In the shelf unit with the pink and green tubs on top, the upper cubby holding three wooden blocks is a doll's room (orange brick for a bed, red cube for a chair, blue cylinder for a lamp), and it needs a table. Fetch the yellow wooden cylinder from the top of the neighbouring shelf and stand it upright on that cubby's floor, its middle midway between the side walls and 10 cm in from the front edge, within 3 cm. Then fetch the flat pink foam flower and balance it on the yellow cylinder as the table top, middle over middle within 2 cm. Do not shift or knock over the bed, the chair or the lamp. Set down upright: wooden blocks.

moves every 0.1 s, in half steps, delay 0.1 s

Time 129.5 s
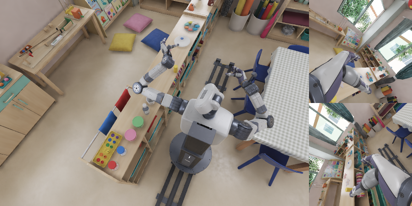C562 R626759449423515562563529572096t515488623i521606624m504606625r487607622l472604602e687808365 L516728501559518579581498441096t515512623i521394624m504394625r487393622l472396602e451777432

hold
Rt507504501i500503499m500501500
Rt537527501i501509496m500509499r500504499
Rt558557487i503525486m500522495r499513495l497504497
Rt551582467i505530479m500539482r497528485l494509493
Rt511588453i505530475m500536479r496531480l490516486
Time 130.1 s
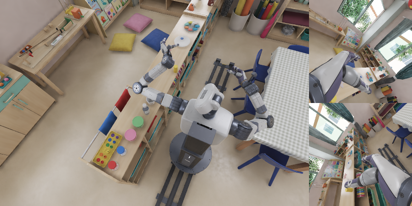C562 R626759449423515562563529572089t551511624i522615620m504616624r487612620l471605602e687808365 L516728501559518579581498441096t515512623i521394624m504394625r487393622l472396602e451777432

Rt486562463i503516485r496522484l491516485
Rt479532481i501505495r498509492l494508492
Ri499499501m501499500
Rt496495505i493475519m500477515r500488509l499499500
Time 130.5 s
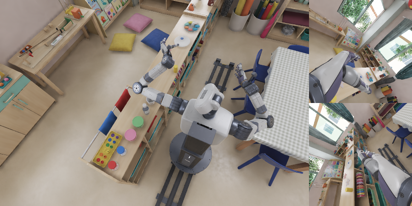C562 R626759449423515562563529572031t561600577i526640601m504652604r483642601l462618591e687808365 L516728501559518579581498441096t515512623i521394624m504394625r487393622l472396602e451777432

Rt493480511i491442527m500425517r502445520l502477512
Rt483465511i493422519m501400482r506408495l510439505
Rt471456501i497439506m502421455r507417461l515425476
Rt472464494m502465455r504454448l512448456
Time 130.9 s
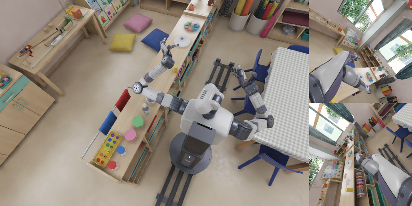C562 R626759449423515562563529572000t551583588i517587629m504578620r486586620l466590605e687808365 L516728501559518579581498441096t515512623i521394624m504394625r487393622l472396602e451777432

Rt481477494i500489498
Rm501499494l503498487
Rt496497497i500497499m500500498r500499496l501500495
R500494500t497497498i500497499r500500498 L500494500
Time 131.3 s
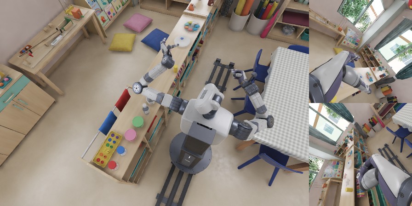C562 R626759449423515562563529572000t524547582i517554626m506543575r490540568l478538562e687808365 L516728501559518579581498441096t515512623i521394624m504394625r487393622l472396602e451777432

R500480500i501495499e500480502 L500480500e500478500
R500462500e500464502 L500462500e500462500
R500452500i500497499e500452500 L500452500e500454500
R500456500e500454498 L500456500e502458500
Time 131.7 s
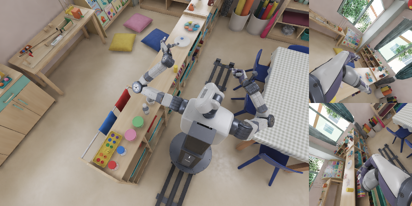C562 R626754449423515562563529572000t521544580i518548624m506544574r490540566l478538559e687802366 L516723501559518579581498441096t515512623i521394624m504394625r487393622l472396602e451771432

R500470500e500466494 L500470500e502472502
R500486500
hold
L500500500
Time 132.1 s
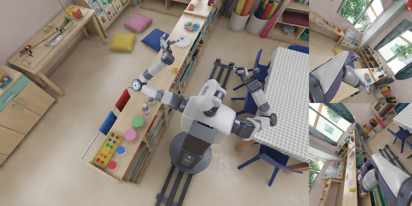C562 R626749449423515562563529572000t521544580i517546624m506544574r490540566l478538559e687797365 L516718501559518579581498441096t515512623i521394624m504394625r487393622l472396602e452767432

hold
hold
hold
B501500503
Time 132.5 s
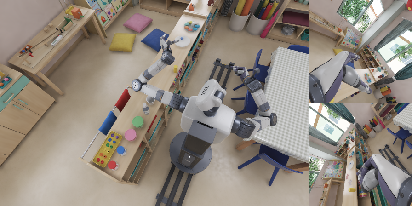C562 R626749449423515562563529572000t521544580i517546624m506544574r490540566l478538559e687797365 L516718501559518579581498441096t515512623i521394624m504394625r487393622l472396602e451767432

B502500508
B505500515
B507500522
B509500529
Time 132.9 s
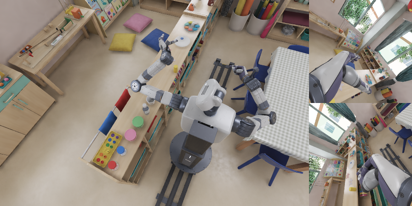C562 R623749453421515559561529574000t521544580i517546624m506544574r490540566l478538559e687797371 L511718500555518581583498444096t515512623i521394624m504394625r487393622l472396602e449767429

B511500536
B514499543
B517498549
B519498556
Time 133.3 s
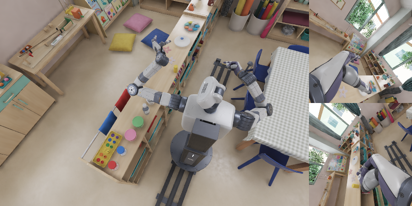C562 R614749462415515551553529580000t521544580i517546624m506544574r490540566l478538559e686797384 L498718498547518586588498452096t515512623i521394624m504394625r487393622l472396602e444767423

B521497561
B524495566
B526494569
B527492574
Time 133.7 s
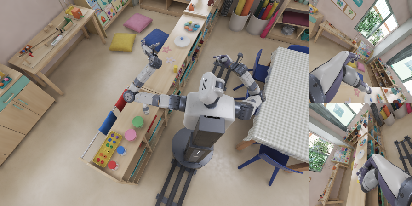C562 R594749479407515533536529589000t521544580i517546624m506544574r490540566l478538559e680797420 L474718491529518594596498471096t515512623i521394624m504394625r487393622l472396602e436767405

B529490579
B530488582
B531485585
B531483585
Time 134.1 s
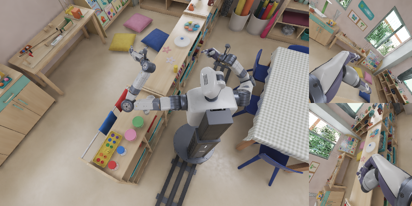C562 R575749492402515513517529594000t521544580i517546624m506544574r490540566l478538559e672797447 L454718479509518598600498491096t515512623i521394624m504394625r487393622l472396602e434767390

B531480587
B531477590
B529476590
B527475588
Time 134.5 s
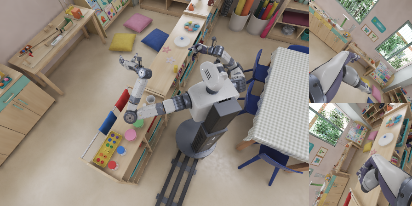C562 R548749502402515485490529595000t521544580i517546624m506544574r490540566l478538559e651797490 L436718456481518597598498519096t515512623i521394624m504394625r487393622l472396602e443768362

B525473588
B523472587
B520471585
B518472583
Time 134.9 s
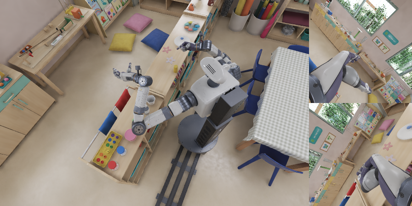C562 R529749503408515464469529591000t521544580i517546624m506544574r490540566l478538559e635797511 L429718434461518590592498540096t515512623i521394624m504394625r487393622l472396602e454768346

B515473580
B512473576
B510474573
B509476569
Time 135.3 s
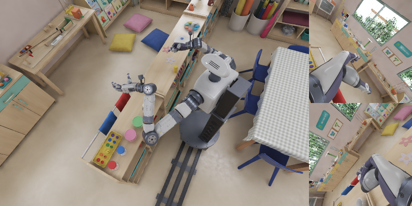C562 R510749497420515442448529580000t521544580i517546624m506544574r490540566l478538559e608797534 L431718405439518578579498562096t515512623i521394624m504394625r487393622l472396602e481768325

B506479563
B504481557
B503483552
B502485546
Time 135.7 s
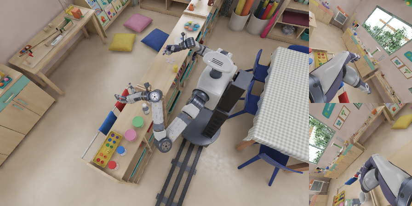C562 R500749489431515429435529570000t521544580i517546624m506544574r490540566l478538559e590797542 L438718385427518566567498574096t515512623i521394624m504394625r487393622l472396602e500767314

B501487540
B501489534
B501492526
B500495519
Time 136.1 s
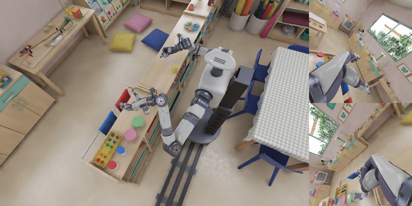C562 R496749484438515423429529564000t521544580i517546624m506544574r490540566l478538559e581797544 L444718375421518559560498580096t515512623i521394624m504394625r487393622l472396602e511767310

B500497512
hold
hold
hold
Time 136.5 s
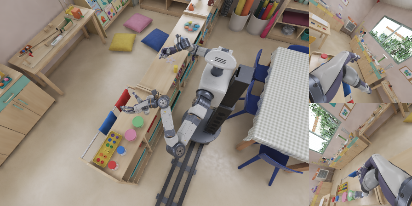C562 R494749482440515422427529562000t521544580i517546624m506544574r490540566l478538559e577797545 L445718371420518557557498582096t515512623i521394624m504394625r487393622l472396602e516767308

hold
hold
L500502500
L496506504
L491516511500502498500
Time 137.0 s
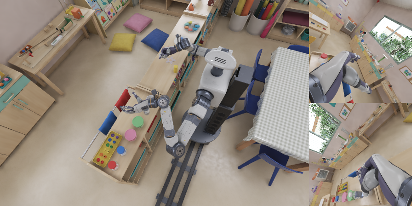C562 R494749482440515422427529562000t521544580i517546624m506544574r490540566l478538559e577797545 L445718371420518557557498582096t515512623i521394624m504394625r487393622l472396602e516767308

L485528519502504494500e491514509
L480542528501508492500e485528517
L477554538501510492500e484534521
L474566550501512490500e480540526
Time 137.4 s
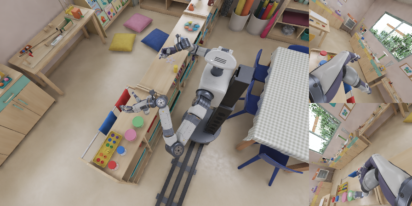C562 R494749482440515422427529562000t521544580i517546624m506544574r490540566l478538559e577797545 L442724375422520559560496580096t515512623i521394624m504394625r487393622l472396602e514770309

L475574564501514488500e476542530
L476582580501516488500e471546540
L481588596501520488500
L488594613501524488500
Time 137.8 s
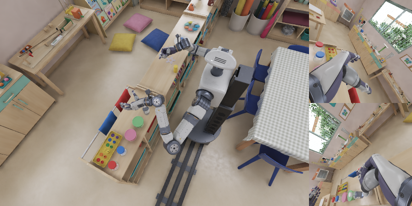C562 R494749482440515422427529562000t521544580i517546624m506544574r490540566l478538559e577797545 L438739388430525567567491574096t515512623i521394624m504394625r487393622l472396602e510778315

L500594628499528488500e466550559
L513592643497532490500e465548565
L530590658497534490500e463544571
L547586667497538492500e464542579
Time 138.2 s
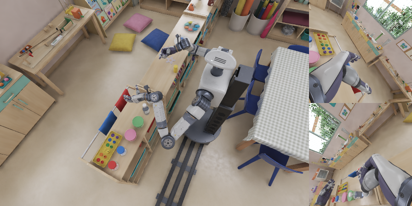C562 R494749482440515422427529562000t521544580i517546624m506544574r490540566l478538559e577797545 L440760418448531580580485558096t515512623i521394624m504394625r487393622l472396602e502790330

L563580672496540494500e466536583
L583576674494544496500e468532585
L601568673494546500500e468526589
L614560664494546502500e470520588
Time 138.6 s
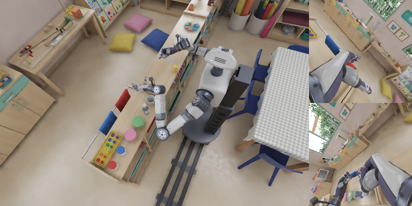C562 R494749482440515422427529562000t521544580i517546624m506544574r490540566l478538559e577797545 L456774452472535590593485535096t515512623i521394624m504394625r487393622l472396602e495796346

L626554653494546504500e474514588
L633548639492546507500e478508586
L639544622493544509500e482504584
L636540604493542509500e484500577
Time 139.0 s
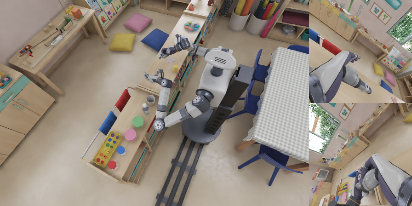C562 R494749482440515422427529562000t521544580i517546624m506544574r490540566l478538559e577797545 L478783476495538592599489510096t515512623i521394624m504394625r487393622l472396602e492798359

L633538586495540508500e489498571
L624536571495538508500e491494563
L614532556495534510500e492492557
L597526543495528508500e494492549
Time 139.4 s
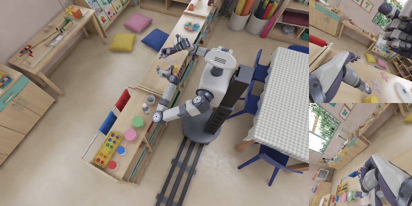C562 R494749482440515422427529562000t521544580i517546624m506544574r490540566l478538559e577797545 L507791494518542589598496482096t515512623i521394624m504394625r487393622l472396602e489798376

L580522530497522508500e495494540
L562518521496518506500e496494530
L543514513498512504500e497496518
L525506506498508502500
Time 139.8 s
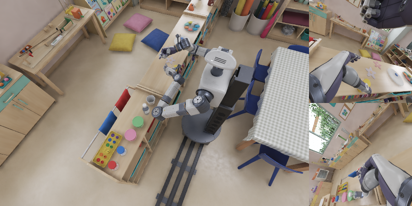C562 R494749482440515422427529562000t521544580i517546624m506544574r490540566l478538559e577798545 L519795498526545585596500471096t515512623i521394624m504394625r487393622l472396602e489797382

hold
L502500500
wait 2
R500502500 L498502500
R500514500e500514500 L498514500e500514498
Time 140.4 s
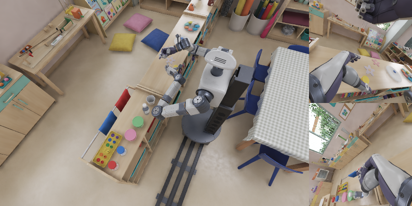C562 R494749482440515422427529562000t521544580i517546624m506544574r490540566l478538559e577797545 L522795498528546584595500469096t515512623i521394624m504394625r487393622l472396602e489797384

R500530500e500530500 L498530500e500532500
R500546500e500546500 L500546500e500546500
R500546500e498548500 L500546500e500548500
R500538500e498540500 L500538500e498540500
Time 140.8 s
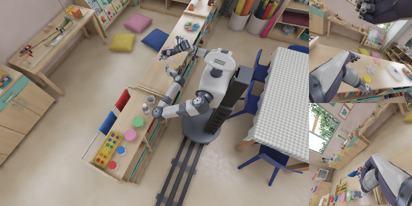C562 R494755482440515422427529562000t521544580i517546624m506544574r490540566l478538559e577805545 L521801498528546584595500469096t515512623i521394624m504394625r487393622l472396602e489804383

R500520500e496522500 L500520500e498524500
Le498508500
hold
hold
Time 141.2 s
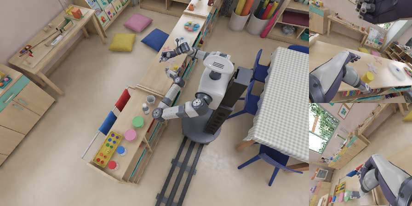C562 R494759482440515422427529562000t521544580i517546624m506544574r490540566l478538559e577807545 L521805498528546584595500469096t515512623i521394624m504394625r487393622l472396602e489807384

L500502500
L500502500
L502508506t500496501i500505501m500505500r500505500l500503502
L507518519
L513532535i500507501m500505500r500505500l500503502
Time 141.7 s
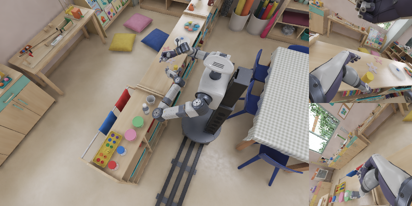C562 R494759482440515422427529562000t521544580i517546624m506544574r490540566l478538559e577807545 L522806500528546585595500469096t515509624i521399625m504398625r488397622l472398604e489808385

L515540545t500493500i500506500m500505500r500505500l500504502e519522535
L518542547t500494500i500505500m500505500r500505500e521522537
L518542547502500500500t500495500i500504500m500505500r500505500l500503501e523522536
L517544545t500495500i500505500m500505500r500505500e523524534
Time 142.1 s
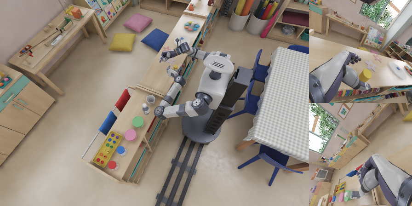C562 R494759482440515422427529562000t521544580i517546624m506544574r490540566l478538559e577807545 L525814508528545585595500469083t515502624i521405625m504403625r488403622l472402606e493812392

L513536539t500494500i500505500m500505500r500505500
L508526527t500494500i500504500m500505500r500505500l501509504
Lt500494500i500505500m500505500r500505500l501515504
Lt500495500i500505500m500505500r500505500l501513503
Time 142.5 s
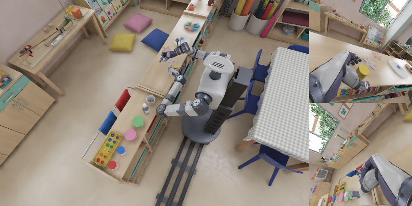C562 R494759482440515422427529562000t521544580i517546624m506544574r490540566l478538559e577807545 L527819514528545585595500469072t515496624i521410625m504409625r488408622l472407608e496815396

L500498500t500495500i500505500m500505500r500505500l500506500
Lt500495500i500505500m500505500r500505500l500503500
Lt500495500i500505500m500505500r500505500l500504500
Lt500495500i500505500m500505500r500505500l500505500
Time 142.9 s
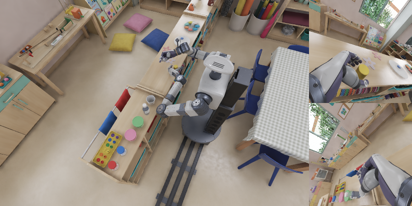C562 R494759482440515422427529562000t521544580i517546624m506544574r490540566l478538559e577807545 L527819514528545585595500469058t515490624i521418625m504416625r488415622l473419609e496815396

Lt500496500i500505500m500505500r500505500
Lt500496500i500505500m500505500r500505500l500504500
Lt500496500i500505500m500505500r500505500l500504500
Lt500496500i500505500m500505500r500505500l500505500
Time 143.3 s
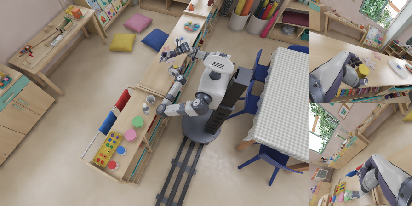C562 R494759482440515422427529562000t521544580i517546624m506544574r490540566l478538559e577808545 L527819514528545585595500469047t515485624i521424625m504422625r488422622l473424609e496815396

Lt500496500i500505500m500505500r500505500l500504500
Lt500496500i500505500m500505500r500505500l500505500
Lt500496500i500505500m500505500r500505500l500505500
Lt500496500i500505500m500505500r500505500l500505500
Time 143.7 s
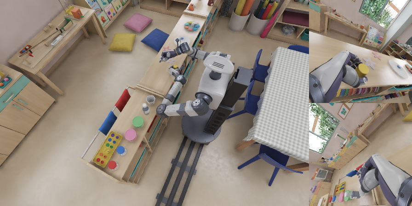C562 R494759482440515422427529562000t521544580i517546624m506544574r490540566l478538559e577808545 L527819514528545585595500469037t515481624i521430626m504428625r488428622l473430609e496815396

Lt500501500i500503500m500505500r500505500l500505500
Lt500498500i500501500m499500500r500506500l500502500
Lt500493499i500503499m500500499
Lt501487498i500504499m500500499
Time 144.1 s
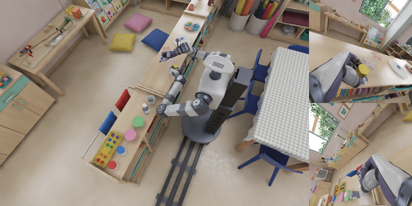C562 R494759482440515422427529562000t521544580i517546624m506544574r490540566l478538559e577808545 L527819514528545585595500469036t515482625i521432626m504430625r488433622l472434609e496815396

Lt501486498i500505499m500503499
hold
R500502502 L502498500t500488498i500507498m500504499r500503499l500501500
R501510518508500499500 L508482497t499490498
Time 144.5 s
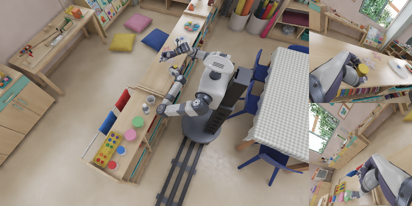C562 R494759482440515422427529562000t521544580i517546624m506544574r490540566l478538559e577808545 L527819514528545585595500469034t516480624i521431626m504430625r488433622l472434609e496815396

R505522538516502499500 L518462493498500500500i500506499m500503500
R507536562526502500500 L539448481t499491498i500505499e496486520
R510546579534502499500 L564448467m500502500r500502499e504494526
R511554593540502499500 L585468454t499491499e518512523
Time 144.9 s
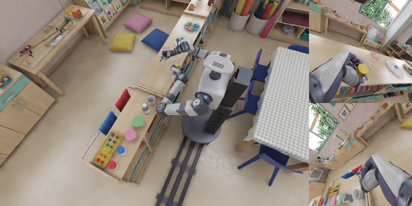C562 R495765492439527425428520566000t521544580i517546624m506544574r490540566l478538559e588806550 L534811511528546584595500469034t516480624i521432625m504430626r487433622l472435609e496813399

R511556597542502499500 L592496445i500504499e529530516
R511560597542502499500 L572536439r500501500e529542482
R511560597542504501500 L539570437e520542444
R511560599544504501500 L505596437e509536411
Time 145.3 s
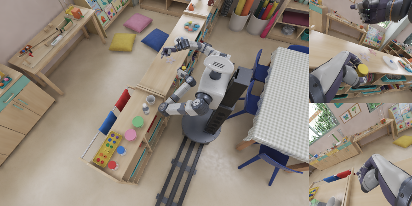C562 R498777511438546437429501570000t521544580i517546624m506544574r490540566l478538559e607802556 L547816500528546584595500469034t515480625i521432625m504430626r487433622l472435609e501820397

R509560598544504499500 L488604441r501502499e505526399
R509558598544504499500 L480604441500496500500e506522397
R509562598544504499500 L475602438500492500500e515520401
R511562597542502499500 L473594430500486498500r500501500e523520404
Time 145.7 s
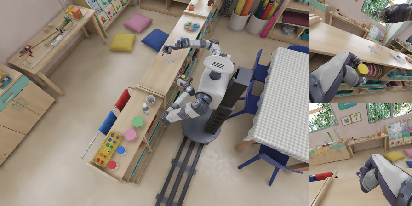C562 R499789531437563454430481569000t521544580i517546624m506544574r490540566l478538559e621795558 L544835488526546585596500471034t515480625i521432625m504430626r488433621l472435609e503825378

R511562597542502499500 L470590424500478498500e531520409
R511560597542504499500 L468582418500470500500e540520417
R511560595542504501500 L468574416500464500500e554526418
R511562595544504501500 L466570414500460500500e568528417
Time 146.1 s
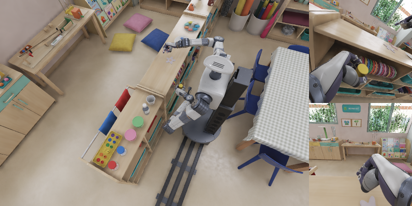C562 R502801550437573474431463562000t521544580i517546624m506544574r490540566l478538559e630790558 L537851473511546588599500488034t515480625i521432625m504430626r488432622l472435609e510829361

R511564597544504499500 L466566414500458500500
R511562595542504499500 L468558420500462502500
R509564596542504499500e509534485 L471552430500466500500t501492499r500502499
R509566596544502499500e502564474 L476542444500472500500
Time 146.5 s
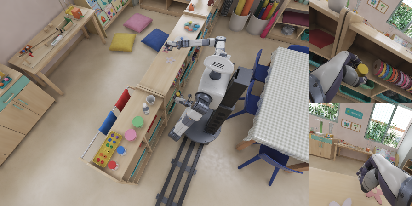C562 R504812567437577495432448552000t521544580i517546624m506544574r490540566l478538559e633790557 L531861459490545589599500511034t515480625i521432625m504430626r488432622l472435609e519832351

R509564596544504499500e495580466 L483530459500478500500
R511560589540504499500e491576465 L490516479500488500500
R508556582536504499500e488566469
R507546564528502500500e486546477
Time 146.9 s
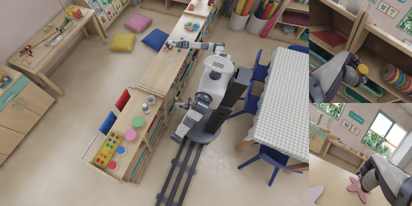C562 R506825588438576520433435536000t521544580i517546624m506544574r490540566l478538559e632805551 L527867452479545587597500523035t516480625i521432625m504430626r487433621l472435609e523832346

R504532548522502500500
R502514526
R501506510
hold
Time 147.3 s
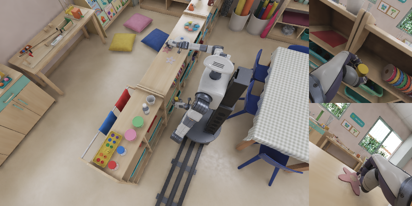C562 R506829595438573527433432530000t521544580i517546624m506544574r490540566l478538559e631808549 L527867452479546587597500523035t516480625i521432625m504430626r487433621l472435609e523832347

R500500500500500500500
hold
R500496496
R501490488500504500500 Li499504499m501503498r501500500
R503490484502506500500
R503502484502506500500
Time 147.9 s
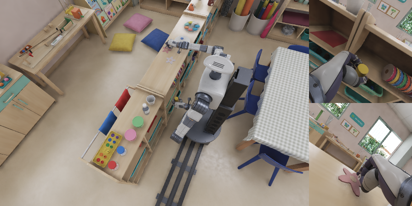C562 R507828593438573529434432531000t521544580i517546624m506544574r490540566l478538559e631811547 L527867452479546587597500523034t516480625i521432625m504430625r488432621l472435609e523832347

R503512492500504500500
R502510496
hold
hold
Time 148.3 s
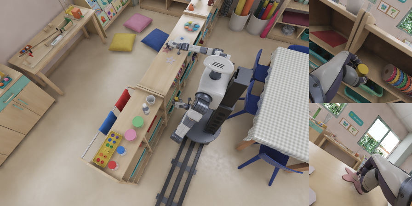C562 R507829592439573530434432532000t521544580i517546624m506544574r490540566l478538559e631814545 L527867452479546587597500523034t516480625i520432625m505430625r488432621l472435609e523832347

hold
R500504500
R500508500502502500500
R500510498
R500510498
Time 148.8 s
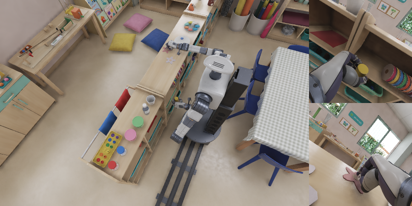C562 R507830592439573531434432532000t521544580i517546624m506544574r490540566l478538559e631815544 L527867452479546587597500523034t516480625i520432625m505430625r488432621l472435609e523832347

R500510498
R500512500
R500512500
R500500500
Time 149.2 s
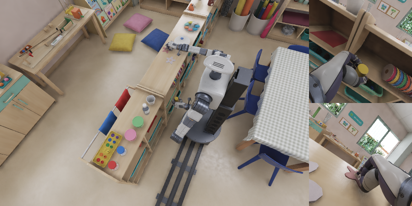C562 R507832591439573531435431532000t521544580i517547624m506544574r490540566l478538559e630816543 L527867452479545587597500523034t516480625i520432625m505430625r488432621l472435609e523832347

Ri500502501
hold
hold
hold
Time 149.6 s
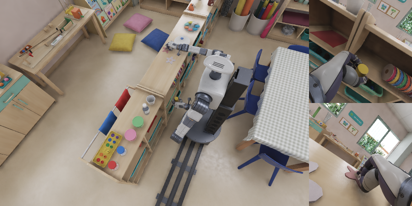C562 R507831591439573531434432532000t521544580i517549625m506544574r490540566l478538559e631816543 L527867452479546587597500523034t516480625i520432625m505430625r488432621l472435609e523832347

hold
R502502500
R506506498i500499500
R523506488e521514480
R543504479i500498499
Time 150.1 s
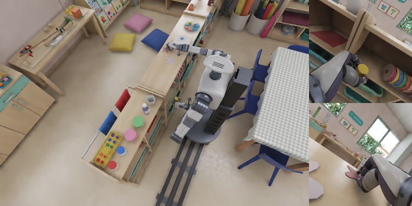C562 R508832591439573531435431532000t521544580i517550625m506544574r490540566l478538559e632817542 L527867452479546587597500523034t516480625i520432625m505430625r488432621l472435609e523832347

R566504469 Lm499502500r499500500
R578504464
R583504460498500500500
R585504458
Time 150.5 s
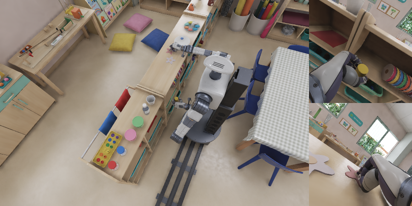C562 R520832585439573531435431532000t521544580i517548625m506544574r490540566l478538559e641817537 L527867452479545587597500523035t516480625i520431625m504430625r487432621l472435609e523832347

R585504458i499500500
R587504459e580488442
R585504460e576486438
R585504460i500498499
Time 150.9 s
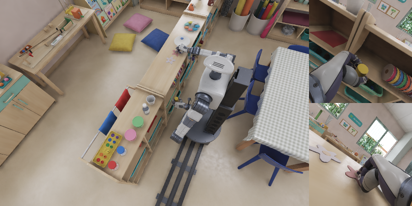C562 R536832577439573531435431532000t521544580i517550625m506544574r490540566l478538559e656815528 L527867452479545587597500523035t516480625i520431625m503430625r487432621l472435609e523832347

R583504460i500497499
R579504462
R566504467
R550504476i500497499
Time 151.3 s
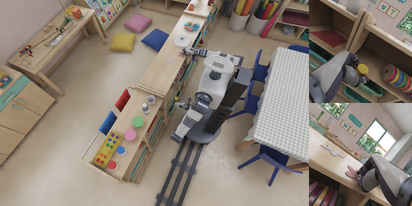C562 R552832569439573531435431532000t521544580i517549625m506544574r490540566l478538559e673809514 L527867452479545587597500523035t516480625i520431625m503430625r487432621l472435609e523832347

R529504486
Ri500496498
R502504500
hold
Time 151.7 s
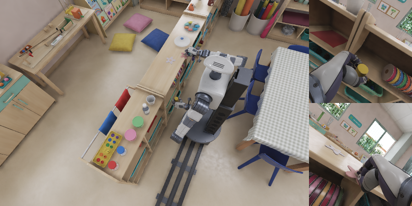C562 R556832567438573531435431532000t521544580i517549625m506544574r490540566l478538559e676806512 L527867452479545587597500523035t516480625i520431625m503430625r487432621l472435609e523832347

Ri500498499
R504494500
R506476502
R525462492500500498500
R554458476i500501500 Lt499491498m501503499
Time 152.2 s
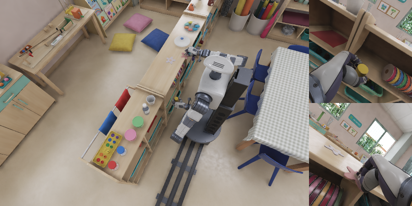C562 R556830567439573531435432533000t521544580i518545623m506544574r490540566l478538559e676805512 L527867452479546587597500523035t516480625i520431625m503430625r487432621l472435609e523832347

R564470469
R541484479
R512494493
hold
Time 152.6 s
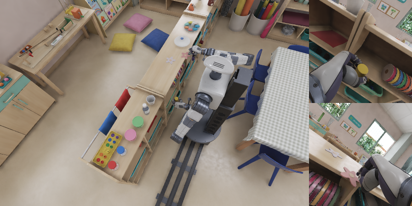C562 R566824563439573531434432532000t521543580i518545623m506544574r490540566l478538559e684794506 L527867452479545587597500523034t515480624i520431625m504430625r487432621l472435609e523832347

hold
Ri499504501
Rt500501507i499512504m500500504
Rt498493528i497530505m499505522 Lt501492499i501504500m500503499
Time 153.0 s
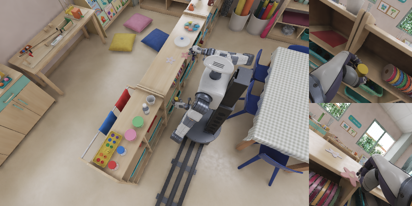C562 R565824563439573531434432532000t521543581i518545624m506544574r490540566l478538559e684794506 L527867452479545587597500523034t515480624i520431625m504430625r487432621l472435609e523832347

Rt496469542i503547503m499528543
Rt495451535i506547499m500552544l501501500
Rt496452516i507535496m501552528
Rt498472502i504519496m501537509
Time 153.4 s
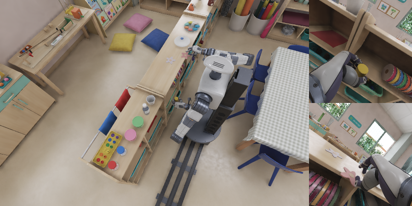C562 R565824563439573530434432532044t517518622i519586629m505567617r490540566l478539559e684794506 L527867452479546587597500523034t515480624i521431626m504430625r487432621l472435609e523832347

Rt499488497i502508497m501518500
hold
Rt500497499
hold
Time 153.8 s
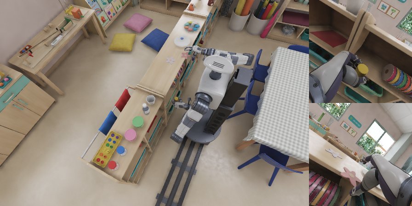C562 R565824563439573530434432532096t515489623i523602625m506606625r490540566l479539559e684794506 L527867452479546587597500523034t515480624i521431626m504430625r487432621l472435609e523832347

hold
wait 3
Lt502492499
hold
hold
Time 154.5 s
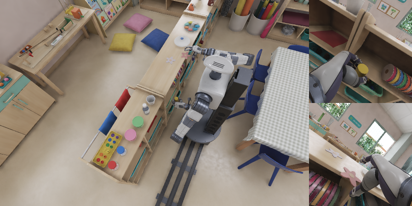C562 R565824563439573530434432532096t515487623i523601626m506606625r490540566l479539559e684794506 L527867452479546587597500523034t516480624i521431626m504430625r487432621l472435609e523832347

hold
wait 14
R504504500502498506500t500516502i500492500m500489500
R508508499505494514500t500518502i500491500m500488500
R512514499506492522500m500488500
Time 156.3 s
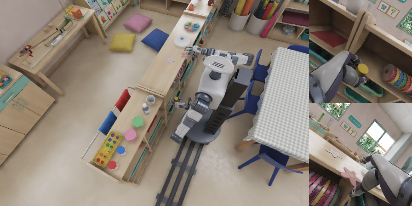C562 R565824563438573531435431532096t515490623i523601626m506604625r490540566l479539559e684795506 L527867452479546587597500523034t516480624i521431626m504430625r487432621l472435609e523832347

R514516497508492527500t500511500i501492499m500488500
R516518497511490533500t500511499i501490499m500488500
R516518497513490535500t500513500i500489500m500488500
R518520499511488535500t500511500i500488500m500488500
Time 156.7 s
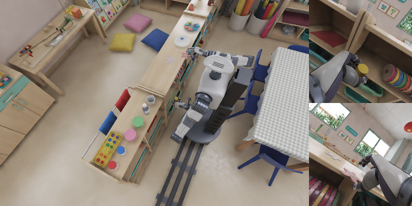C562 R568826562423556531448417523059t515511624i524585625m506585625r490540566l479539559e684798502 L527867452479546587597500523034t516480624i521431626m504430625r487432621l472435609e523832347

R516520499511488535500t500510500i500488500m500488500
R516518497511488535500t500504500i500492500
R514518497513490535500t500503500i500498500m500498500r500500499l500500499
R514518497513490535500t500502500i500496500m500496500r500499500l501500500
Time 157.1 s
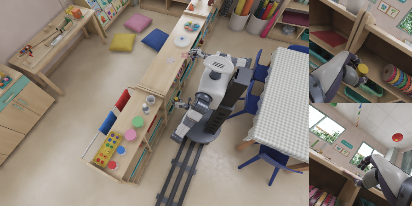C562 R570829562412537528465407514036t515522624i524573625m506573625r490540566l479539559e681803502 L527867452479546587597500523034t516480624i521431626m504430625r487432621l472435609e523832347

R514520499513488535500t500500499i500499500m500499500r500499500
R514520499511488535500t500505499i500496499m500496499r500500499l500500499 Lt499492499i499505499
R510518499510488531500t500502500i500499500m500499500r500501500l499500500e462538523
R496512500508492525500t500506500i500497500m500498500r500501498l500500499e466528529
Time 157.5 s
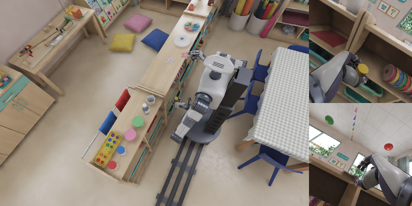C562 R573832561404514524487401505032t515523624i524570625m506570625r490540566l479539559e675812504 L527867452479546587597500523034t516480624i521431626m504430625r487432621l472435609e523832347

R480508503505494518500t500500501i500499501r500500501l500500501e470520532
R470504506t500502500i500499500m500498500r499500500l501500500e476516524
R470500506t500498500m500500501r500500501l500500501
hold
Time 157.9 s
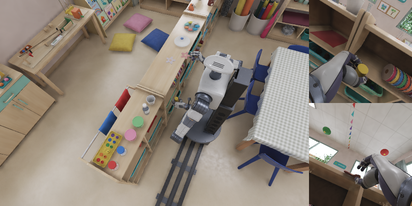C562 R570833562402500520500400500027t515527624i524568625m506568625r490540566l479539559e668818509 L527867452479546587597500523034t515480624i521431626m504430625r487432621l472435609e523832347

R492500503i500501500m500501500
hold
hold
hold
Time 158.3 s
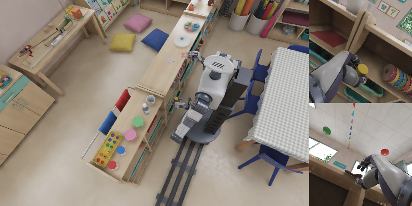C562 R568833562402500520500400500029t515525624i524569625m506569625r490540566l478539560e667818510 L527867452479546587597500523034t515480624i521431626m504430625r487432621l472435609e523832347

R500500502t500504500i500495500m500495500 Lt502492499
R500500504502502500500
Rt500504500i500495500m500495500
R498500502t500504500i500495500m500495500
Ri500495500m500495500
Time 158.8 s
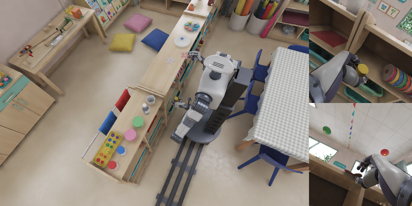C562 R568833563402500521500400500020t515529624i524564625m506564625r490540566l478539560e667818510 L527867452479546587597500523034t516480624i521431626m504430625r487432621l472435609e523832347

Rt500503500i500495500m500495500
Rt500504500i500495500m500495500
Ri500495500m500495500
Rt500504500i500495500m500495500
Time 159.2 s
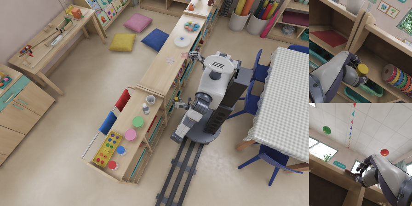C562 R568833563402500521500400500009t515533624i524558626m506558625r490540566l478539560e667818510 L527867452479546587597500523034t516480624i521431626m504430625r487432621l472435609e523832347

Rt500504500i500494500m500495500
Rt500504500i500495500m500495500 Lt500492499
Rt500504500
Rt500503499i499498499m500499499
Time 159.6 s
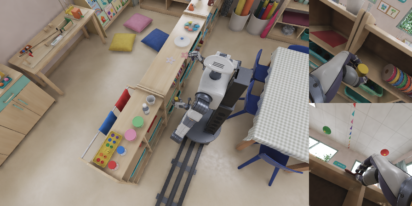C562 R568833563402500521500400500001t515536625i524552626m506552626r490540566l478539560e667818510 L527867452479546587597500523034t516480624i521431626m504430625r487432621l472435609e523832347

Rt500508497i498496498m500497497r500500498l501500498
Rt501513495i498494497m499494496r500500497
Rt501514495i498493497l501500497
Rm499494497r500500497
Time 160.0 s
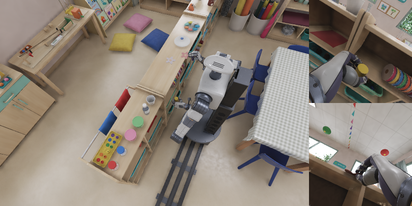C562 R568833563402500521500400500000t515538624i523551625m506552625r490540564l479539558e667818510 L527867452479546587597500523034t516480625i521431626m504430625r487432621l472435609e523832347

Rr500500497l501500498
R504494498498498500500l500500498
R513482491498496500500r500500497l500500498
R530476478498492500500
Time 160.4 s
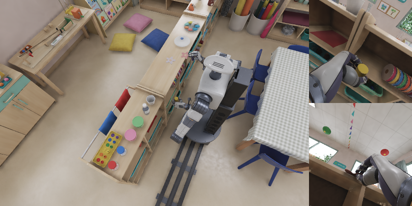C562 R568833563402500520500400500000t515538624i523551625m506551625r490540561l479539555e667818510 L527867452479546587597500523034t516480625i521431626m504430625r487432621l472435609e523832347

R551480458500486500500r500500497l500501498
R564492445500480500500
R566496443500478500500
R558498450500482500500r499501499l500501498
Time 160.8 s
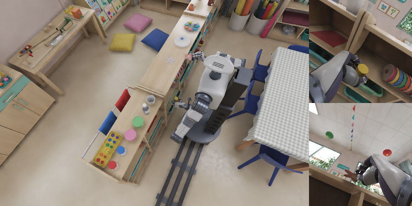C562 R578829554401501511499400501000t515538624i523551625m506551625r491540558l479540553e674811508 L527867452479545587597500523034t516480625i521431626m504430625r487432621l472435609e523832347

R543498459500486502500
R528500472500490502500
R513500487r500501499l500501499
hold
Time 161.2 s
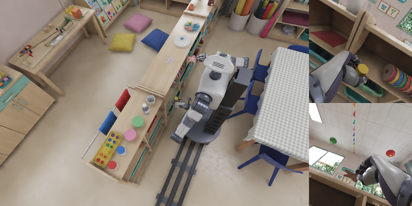C562 R586829547400500502500400501000t515538624i523551625m506551625r490541557l478541551e679805506 L527867452479545587597500523034t516480625i521431626m504430625r487432621l472435609e523832347

hold
Rr500502499
hold
B500502500
B500507500
B500514500
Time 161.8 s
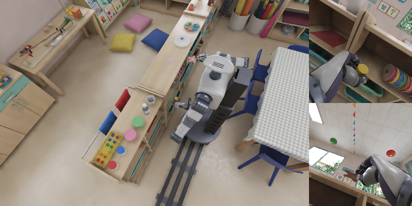C562 R585829546400500502500400501000t515538624i523551625m506551625r490543556l478542551e679805505 L527867451479546587597500523034t516480625i521431626m504430625r487432621l472435609e523832346

B500520500
B500525500
B501531500
B501537500
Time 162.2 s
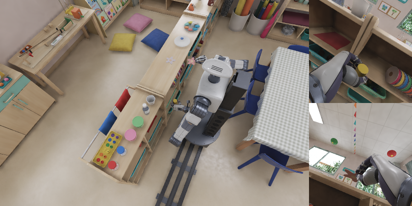C562 R581829537400500502500400501000t515538624i523551625m506551625r490543556l478542551e674805496 L523867442479546587597500523034t516480625i521431626m504430625r487432621l472435609e518832337

B500542500
Lt499492499m500502500 B501546500
B501550499
B501556499
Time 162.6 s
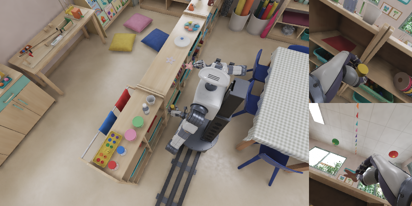C562 R574829523400500502500400500000t515538624i523551625m506551625r490543556l478542551e668805484 L516867428479546587597500523035t515480625i521431626m504430625r487432621l472435609e513832325

B501559500
B501564500
B501567500
B501571500
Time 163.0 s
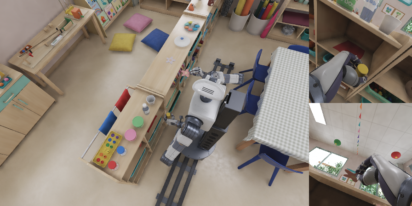C562 R562829498400500502500400500000t515538624i523551625m506551625r490543556l478542551e655805456 L503867403479546587597500523035t515480625i521431626m504429626r487432621l472435609e499832297

B501573500
B501574500
B501575499
Lt502492499m500503499 B501577499
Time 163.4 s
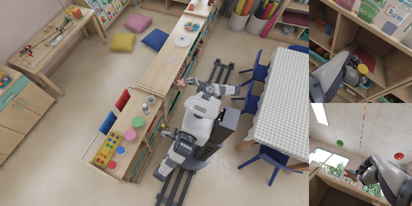C562 R550829473400500502500400500000t515538624i523551625m506551625r490543556l478542551e645805436 L491867379480546587597500523035t515480625i521431626m504429626r487432621l472435609e489832277

B502578500
B501579500
B501579500
B501578500
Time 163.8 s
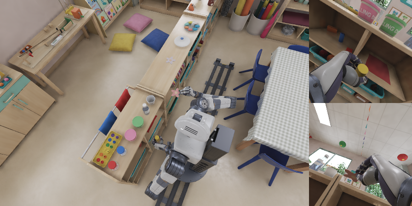C562 R534829441400500502500400500000t515538624i523551625m506551625r490543556l478542551e627805399 L475867346480545587597500523034t516480625i521431626m504430625r487432621l472435609e471832241

B501577500
B501575499
B501573499
B501571500
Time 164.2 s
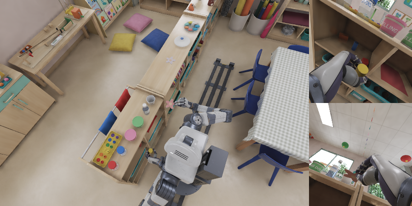C562 R520829413400500503500400500000t515538624i523551625m506551625r490543556l478542551e614805371 L462867318480545587597500523034t516480625i521431626m504430625r487432621l472435609e457832213

Rm500495498 B501569500
B501565500
B501562500
B501558500
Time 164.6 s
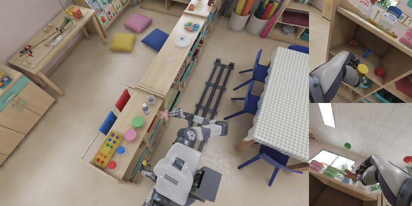C562 R510829391400500503500400500000t515539624i523551625m506552625r490543556l478542551e604805353 L451867297480545587597500523034t516480625i521431626m504430625r487432621l472435609e448832194

B501553500
B500548500
B500544500
B501538499
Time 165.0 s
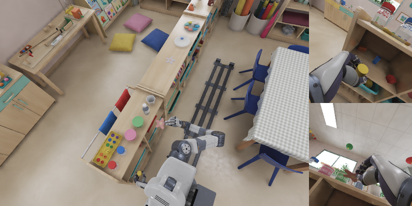C562 R500829372400500503500400500000t515539624i523551625m506552625r490543556l478542551e594805332 L441867277480545587597500523034t516480625i521431626m504430625r487432621l472435609e438832174

B501533499
B500527500
B500522500
B500516500
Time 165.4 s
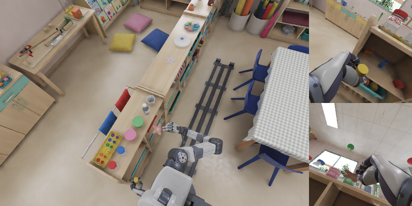C562 R494829359400500503500400500000t515539624i523551625m506552625r490543556l478542551e587805318 L435867265480545587597500523034t516480625i521431626m504430625r487432621l472435609e431832160

B500510500
hold
hold
hold
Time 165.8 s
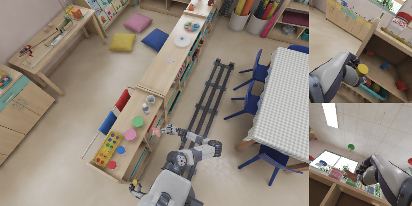C562 R493829357400500503500400500000t515539624i523551625m506552625r490543556l478542551e586805316 L434867263480545587597500523034t516480625i521431626m504430625r487432621l472435609e429832158

L493500519e511510509
L485502539500498500500t500492498i500505498e522520520
L477504564500496500500
L472506580500494500500
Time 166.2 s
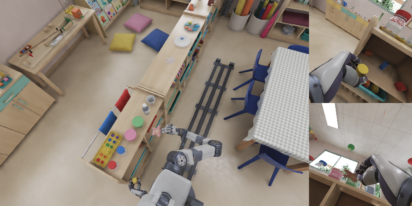C562 R493829357400500503500400500000t515539624i523551625m506552625r490543556l478542551e586805316 L432867269479545587597500524034t515480624i521432625m504430625r487432621l472435609e432835161

L465506593500494500500e522532575
L463506599500494500500e524532580
L463506599500494500500e517524587
L463506601500494500500e505516596
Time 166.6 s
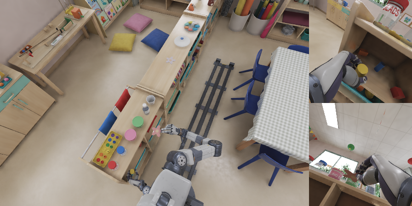C562 R493829357400500503500400500000t515539624i523551625m506552625r490543556l478542551e586805316 L425869288475545586596500528034t515480624i521432625m504430625r487432621l472435609e436841177

L462506603500494500500e501508600
L463506601498494500500e503502600
L464508587498496500500e502498586
L463512571500496500500e499494570
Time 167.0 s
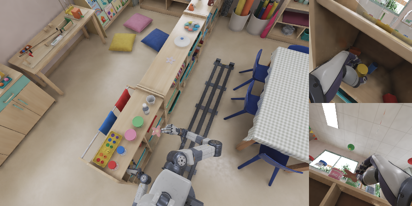C562 R493829357400500503500400500000t515539624i523551625m506552625r490543556l478542551e586805316 L419870305472545585595500531034t515480624i521432625m504430625r487432621l472435609e436842191

L465518545
L470522526
L479522510
L488520505
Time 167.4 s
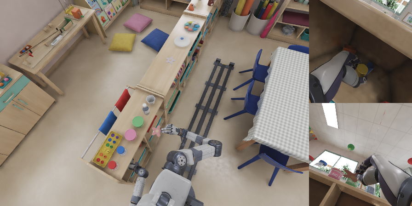C562 R493829357400500503500400500000t515539624i523551625m506552625r490543556l478542551e586805316 L412873313471545584595500532034t515480624i521432625m504430625r487432621l472435609e436841201

L498512500
hold
Ri499494498m500494497
hold
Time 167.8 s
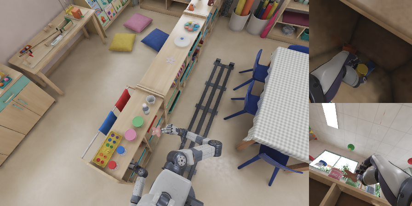C562 R493829357400500503500400500000t515539624i523551625m506552625r490543556l478542551e586805316 L411875314471545584595500532034t515480624i521432625m504430625r487432621l472435609e436841202

hold
hold
hold
L500502498
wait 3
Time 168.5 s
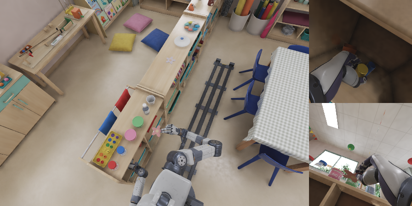C562 R493829357400500503500400500000t515539624i524551625m507552625r490543556l478542551e586805316 L411876313471545584595500532034t516480624i521432625m504430625r487432621l472435609e436841202

Lt500496500i500502500m500502500
Lt499500500i500501500m500501500
Lt500502500i500498500m500498500r500498500l500498500
Lt500504500i500496500m500495500r500495500l500495500
Lt500510500i500487500m500489500r500488500l499484500
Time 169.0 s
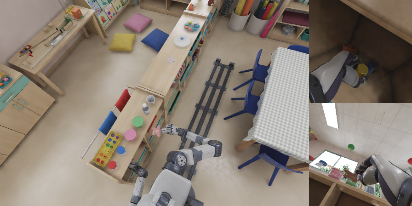C562 R493829357400500503500400500000t515539624i524551625m507552625r490543556l478542551e586805316 L411876313471545584595500532039t516482624i521430625m504428625r487430621l472433609e436841202

Lt500512500i500485500m500486500r500487500l499479500
Lt500508500m500490500r500487500l500483500
Lt500503500l501492499
hold
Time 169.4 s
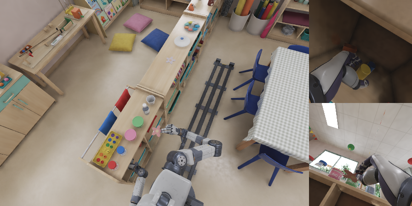C562 R493829357400500503500400500000t515539624i524551625m507552625r490543556l478542551e586805316 L411876313471545584595500532062t515493624i521415625m504415626r487416622l471412610e436841202

hold
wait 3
L500500498
R495506492 L503494490
R487516481500498500500 L508482475
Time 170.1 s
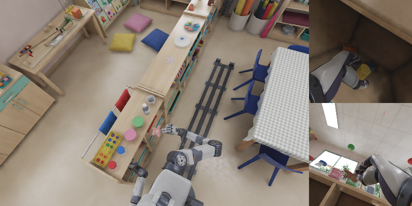C562 R493829357400500503500400500000t515539624i524551625m507552625r490543556l478542551e586805316 L411876313471545584595500532063t515493624i521415625m504415626r487414621l472412609e436841201

R475532464500494500500 L515468457
R464544449500492500500e480528503 L523458438e489502439
R457554437500492500500e475528514 L532464419e492500424
R453560429500490500500e472526524 L539476405e500500414
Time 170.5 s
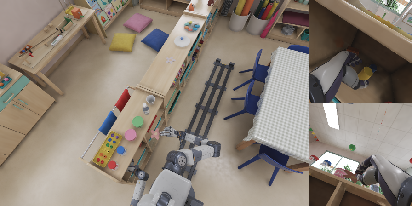C562 R488836350400500499500400500000t515539624i524551625m507552625r490543556l478542551e583810316 L415870304471545584595500532063t515493624i521415625m504415626r487414621l472412609e435842191

R450564427500490500500e464530529 L545490398e509498407
R450564427500490500500e460532529 L547496398e511496409
R450564427502490498500t502513495i499495498m499493497e456536525 L547498398500500500500e513490411
R450564425502488498500e452538524 L545498398e513486411
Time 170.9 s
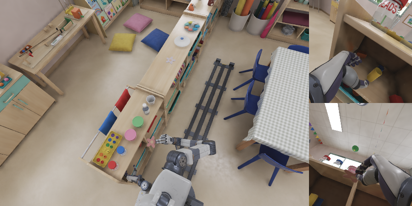C562 R479848336400499493501400501000t515539624i524551625m507552625r490543556l478542551e575817321 L423867285471546584595500532063t515493624i521415625m504415626r487414621l472412609e436841173

R453558431502488498500e451538518 L543498405e514482417
R457554437500490500500e451538514 L542498413
R466544450500492500500e459530509 L533498429
R475532462e468522506 L524500446
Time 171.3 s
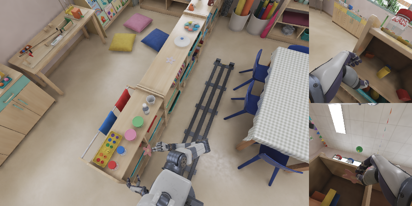C562 R471858324401500487500400500000t516539624i524552626m507551625r490543556l478542551e568822323 L430867269471546584595500532063t515493624i521415625m504415626r487414621l472412609e438838161

R484520477 L514500467
R491510489500498498500
hold
hold
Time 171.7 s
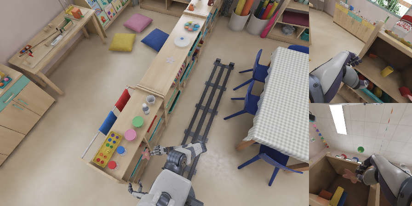C562 R467863319401500485500400500000t516539624i524552626m507551625r490543556l478542551e564826324 L434867261471546584595500532063t515493624i521415625m504415626r487414621l472412609e440836155

L500500500
R498500500 L500500500
R480500499500500502500
R458500499500500504500
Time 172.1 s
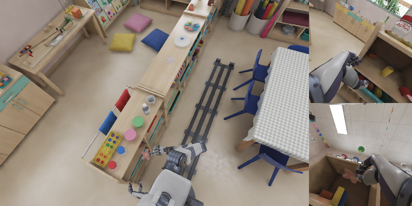C562 R466863319401500485500400500000t516539624i524552626m507551625r490543556l478542551e563826324 L434867261471546584595500532063t515493624i521415625m504415626r487414621l472412609e440836155

R430500497500500506500
R409502495500500506500
R393502494500500506500
R389502494502500506500
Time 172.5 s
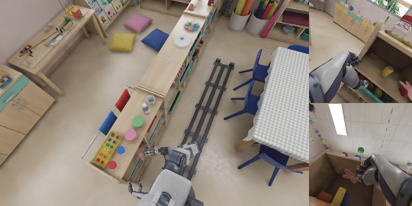C562 R450863318401496485504400500000t516539624i524552626m507551625r490543556l478542551e552833323 L434867261471546584595500532063t515493624i521415625m504415626r487414621l472412609e440836155

R389502494502500506500
R393502496500500506500
R410508497500500504500
R430516497
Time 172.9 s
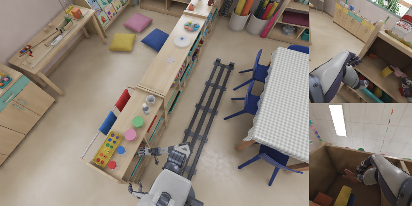C562 R430863317402491484509400500000t516539624i524552626m507551625r490543556l478542551e534840322 L434867261471546584595500532063t515493624i521415625m504415626r487414621l472412609e440836155

R452524498
R468526496
R484524499
R494520498
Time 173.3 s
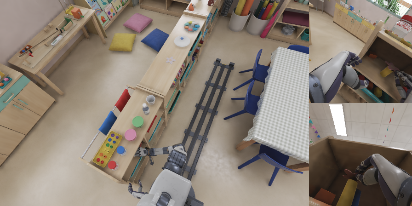C562 R423867317402491485509400499000t516539624i524552626m507551625r490543556l478542551e526842321 L434867261471546584595500532063t515493624i521415625m504415626r487414621l472412609e440836155

R498512500
hold
Rt502512496m498493496
hold
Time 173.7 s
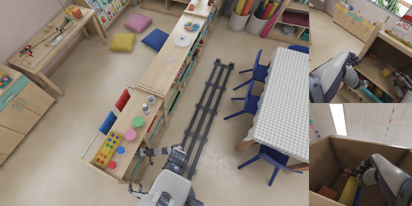C562 R422869317402492485509400499000t516539624i525552626m507551625r490543556l478542551e523842321 L434867261471546584595500532063t515493624i521415625m504415626r487414621l472412609e440836155

hold
Rt501506498i499497499m500497498
R502500500t500501500i500499500m501500500e499498508
Rt500498500i500502500m501503500e499496510
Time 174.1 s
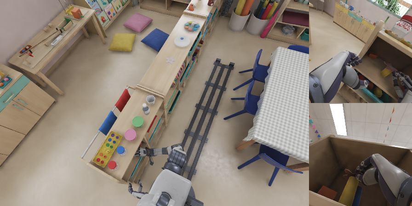C562 R422869317402492485508400499000t516538624i525552626m506552625r490543556l478542551e523842321 L434867261471546584595500532063t515493624i521415625m504415626r487414621l472412609e440836155

Rt500496500i500504500m501504500
Rt500490500i501515501m500513500r500499502l500499501
Rt500478500i500519500m500522500r500496504l501497503
Rt500485500r500499505l500499504
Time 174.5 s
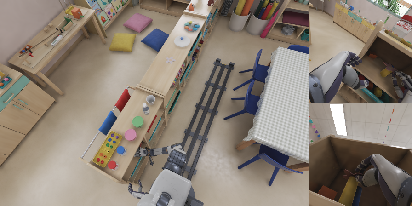C562 R422869317402492485508400499022t515527624i525565626m506565625r490542557l478541552e523842322 L434867261471546584595500532063t515493624i521415625m504415626r487414621l472412609e440836155

Ri499511499m500511500r500499503l500499503
Rm500503500r500501505l501499506
Ri499503500
hold
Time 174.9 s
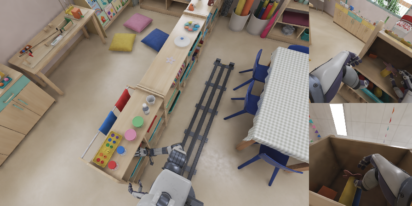C562 R422869317402492485508400499041t516519624i524575625m506575625r490541563l479539558e523842322 L434867261471546584595500532063t515493624i521415625m504415626r487414621l472412609e440836155

Rr500500502
hold
Rr500499501
Rr500499501e497498508
hold
R512500503
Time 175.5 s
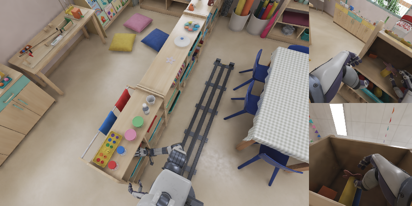C562 R422869317402492485508400499042t516519624i524575626m506575625r490541566l479539559e523842323 L434867261471546584595500532063t515493624i521415625m504415626r487414621l472412609e440836155

R535502507
R563504511
R585500516
R602494520
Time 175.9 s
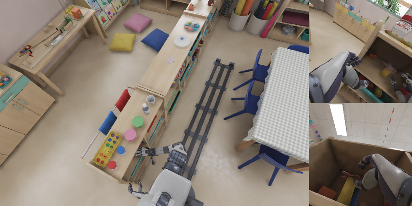C562 R428870318402492485508400499042t516519624i524575626m506575625r490540566l479539559e527841324 L434867261471546584595500532063t515493624i521415625m504415626r487414621l472412609e440836155

R608486524e587470516
R608480524
R602478522
R584482520
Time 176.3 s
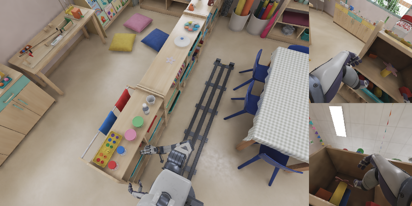C562 R448868322401492485508400499042t516519624i524575626m506575625r490540566l479539559e543835327 L434867261471546584595500532063t515493624i521415625m504415626r487414621l472412609e440836155

R561488515
R537492509
R516494505
R504498502
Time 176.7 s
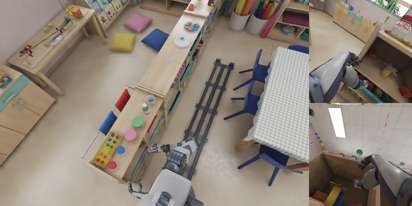C562 R461865325402492485508400499042t516519624i524575626m506575625r490540566l479539559e552829330 L434867261471546584595500532063t515493624i521415625m504415626r487414621l472412609e440836155

hold
hold
hold
hold
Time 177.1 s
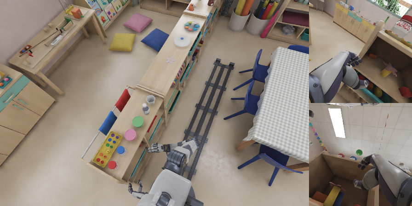C562 R462864325402492485508400499042t516519624i524575626m506575625r490540566l479539559e553829330 L434867261471546584595500532063t515493624i521415625m504415626r487414621l472412609e440836155

hold
hold
hold
hold
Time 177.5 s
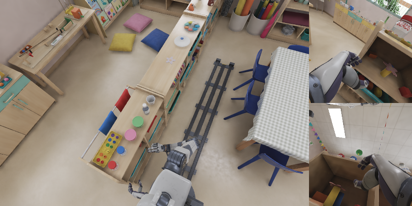C562 R462864325402492485508400499042t516519624i524575626m506575625r490540566l479539559e553829330 L434867261471546584595500532063t515493624i521415625m504415626r487414621l472412609e440836155

done
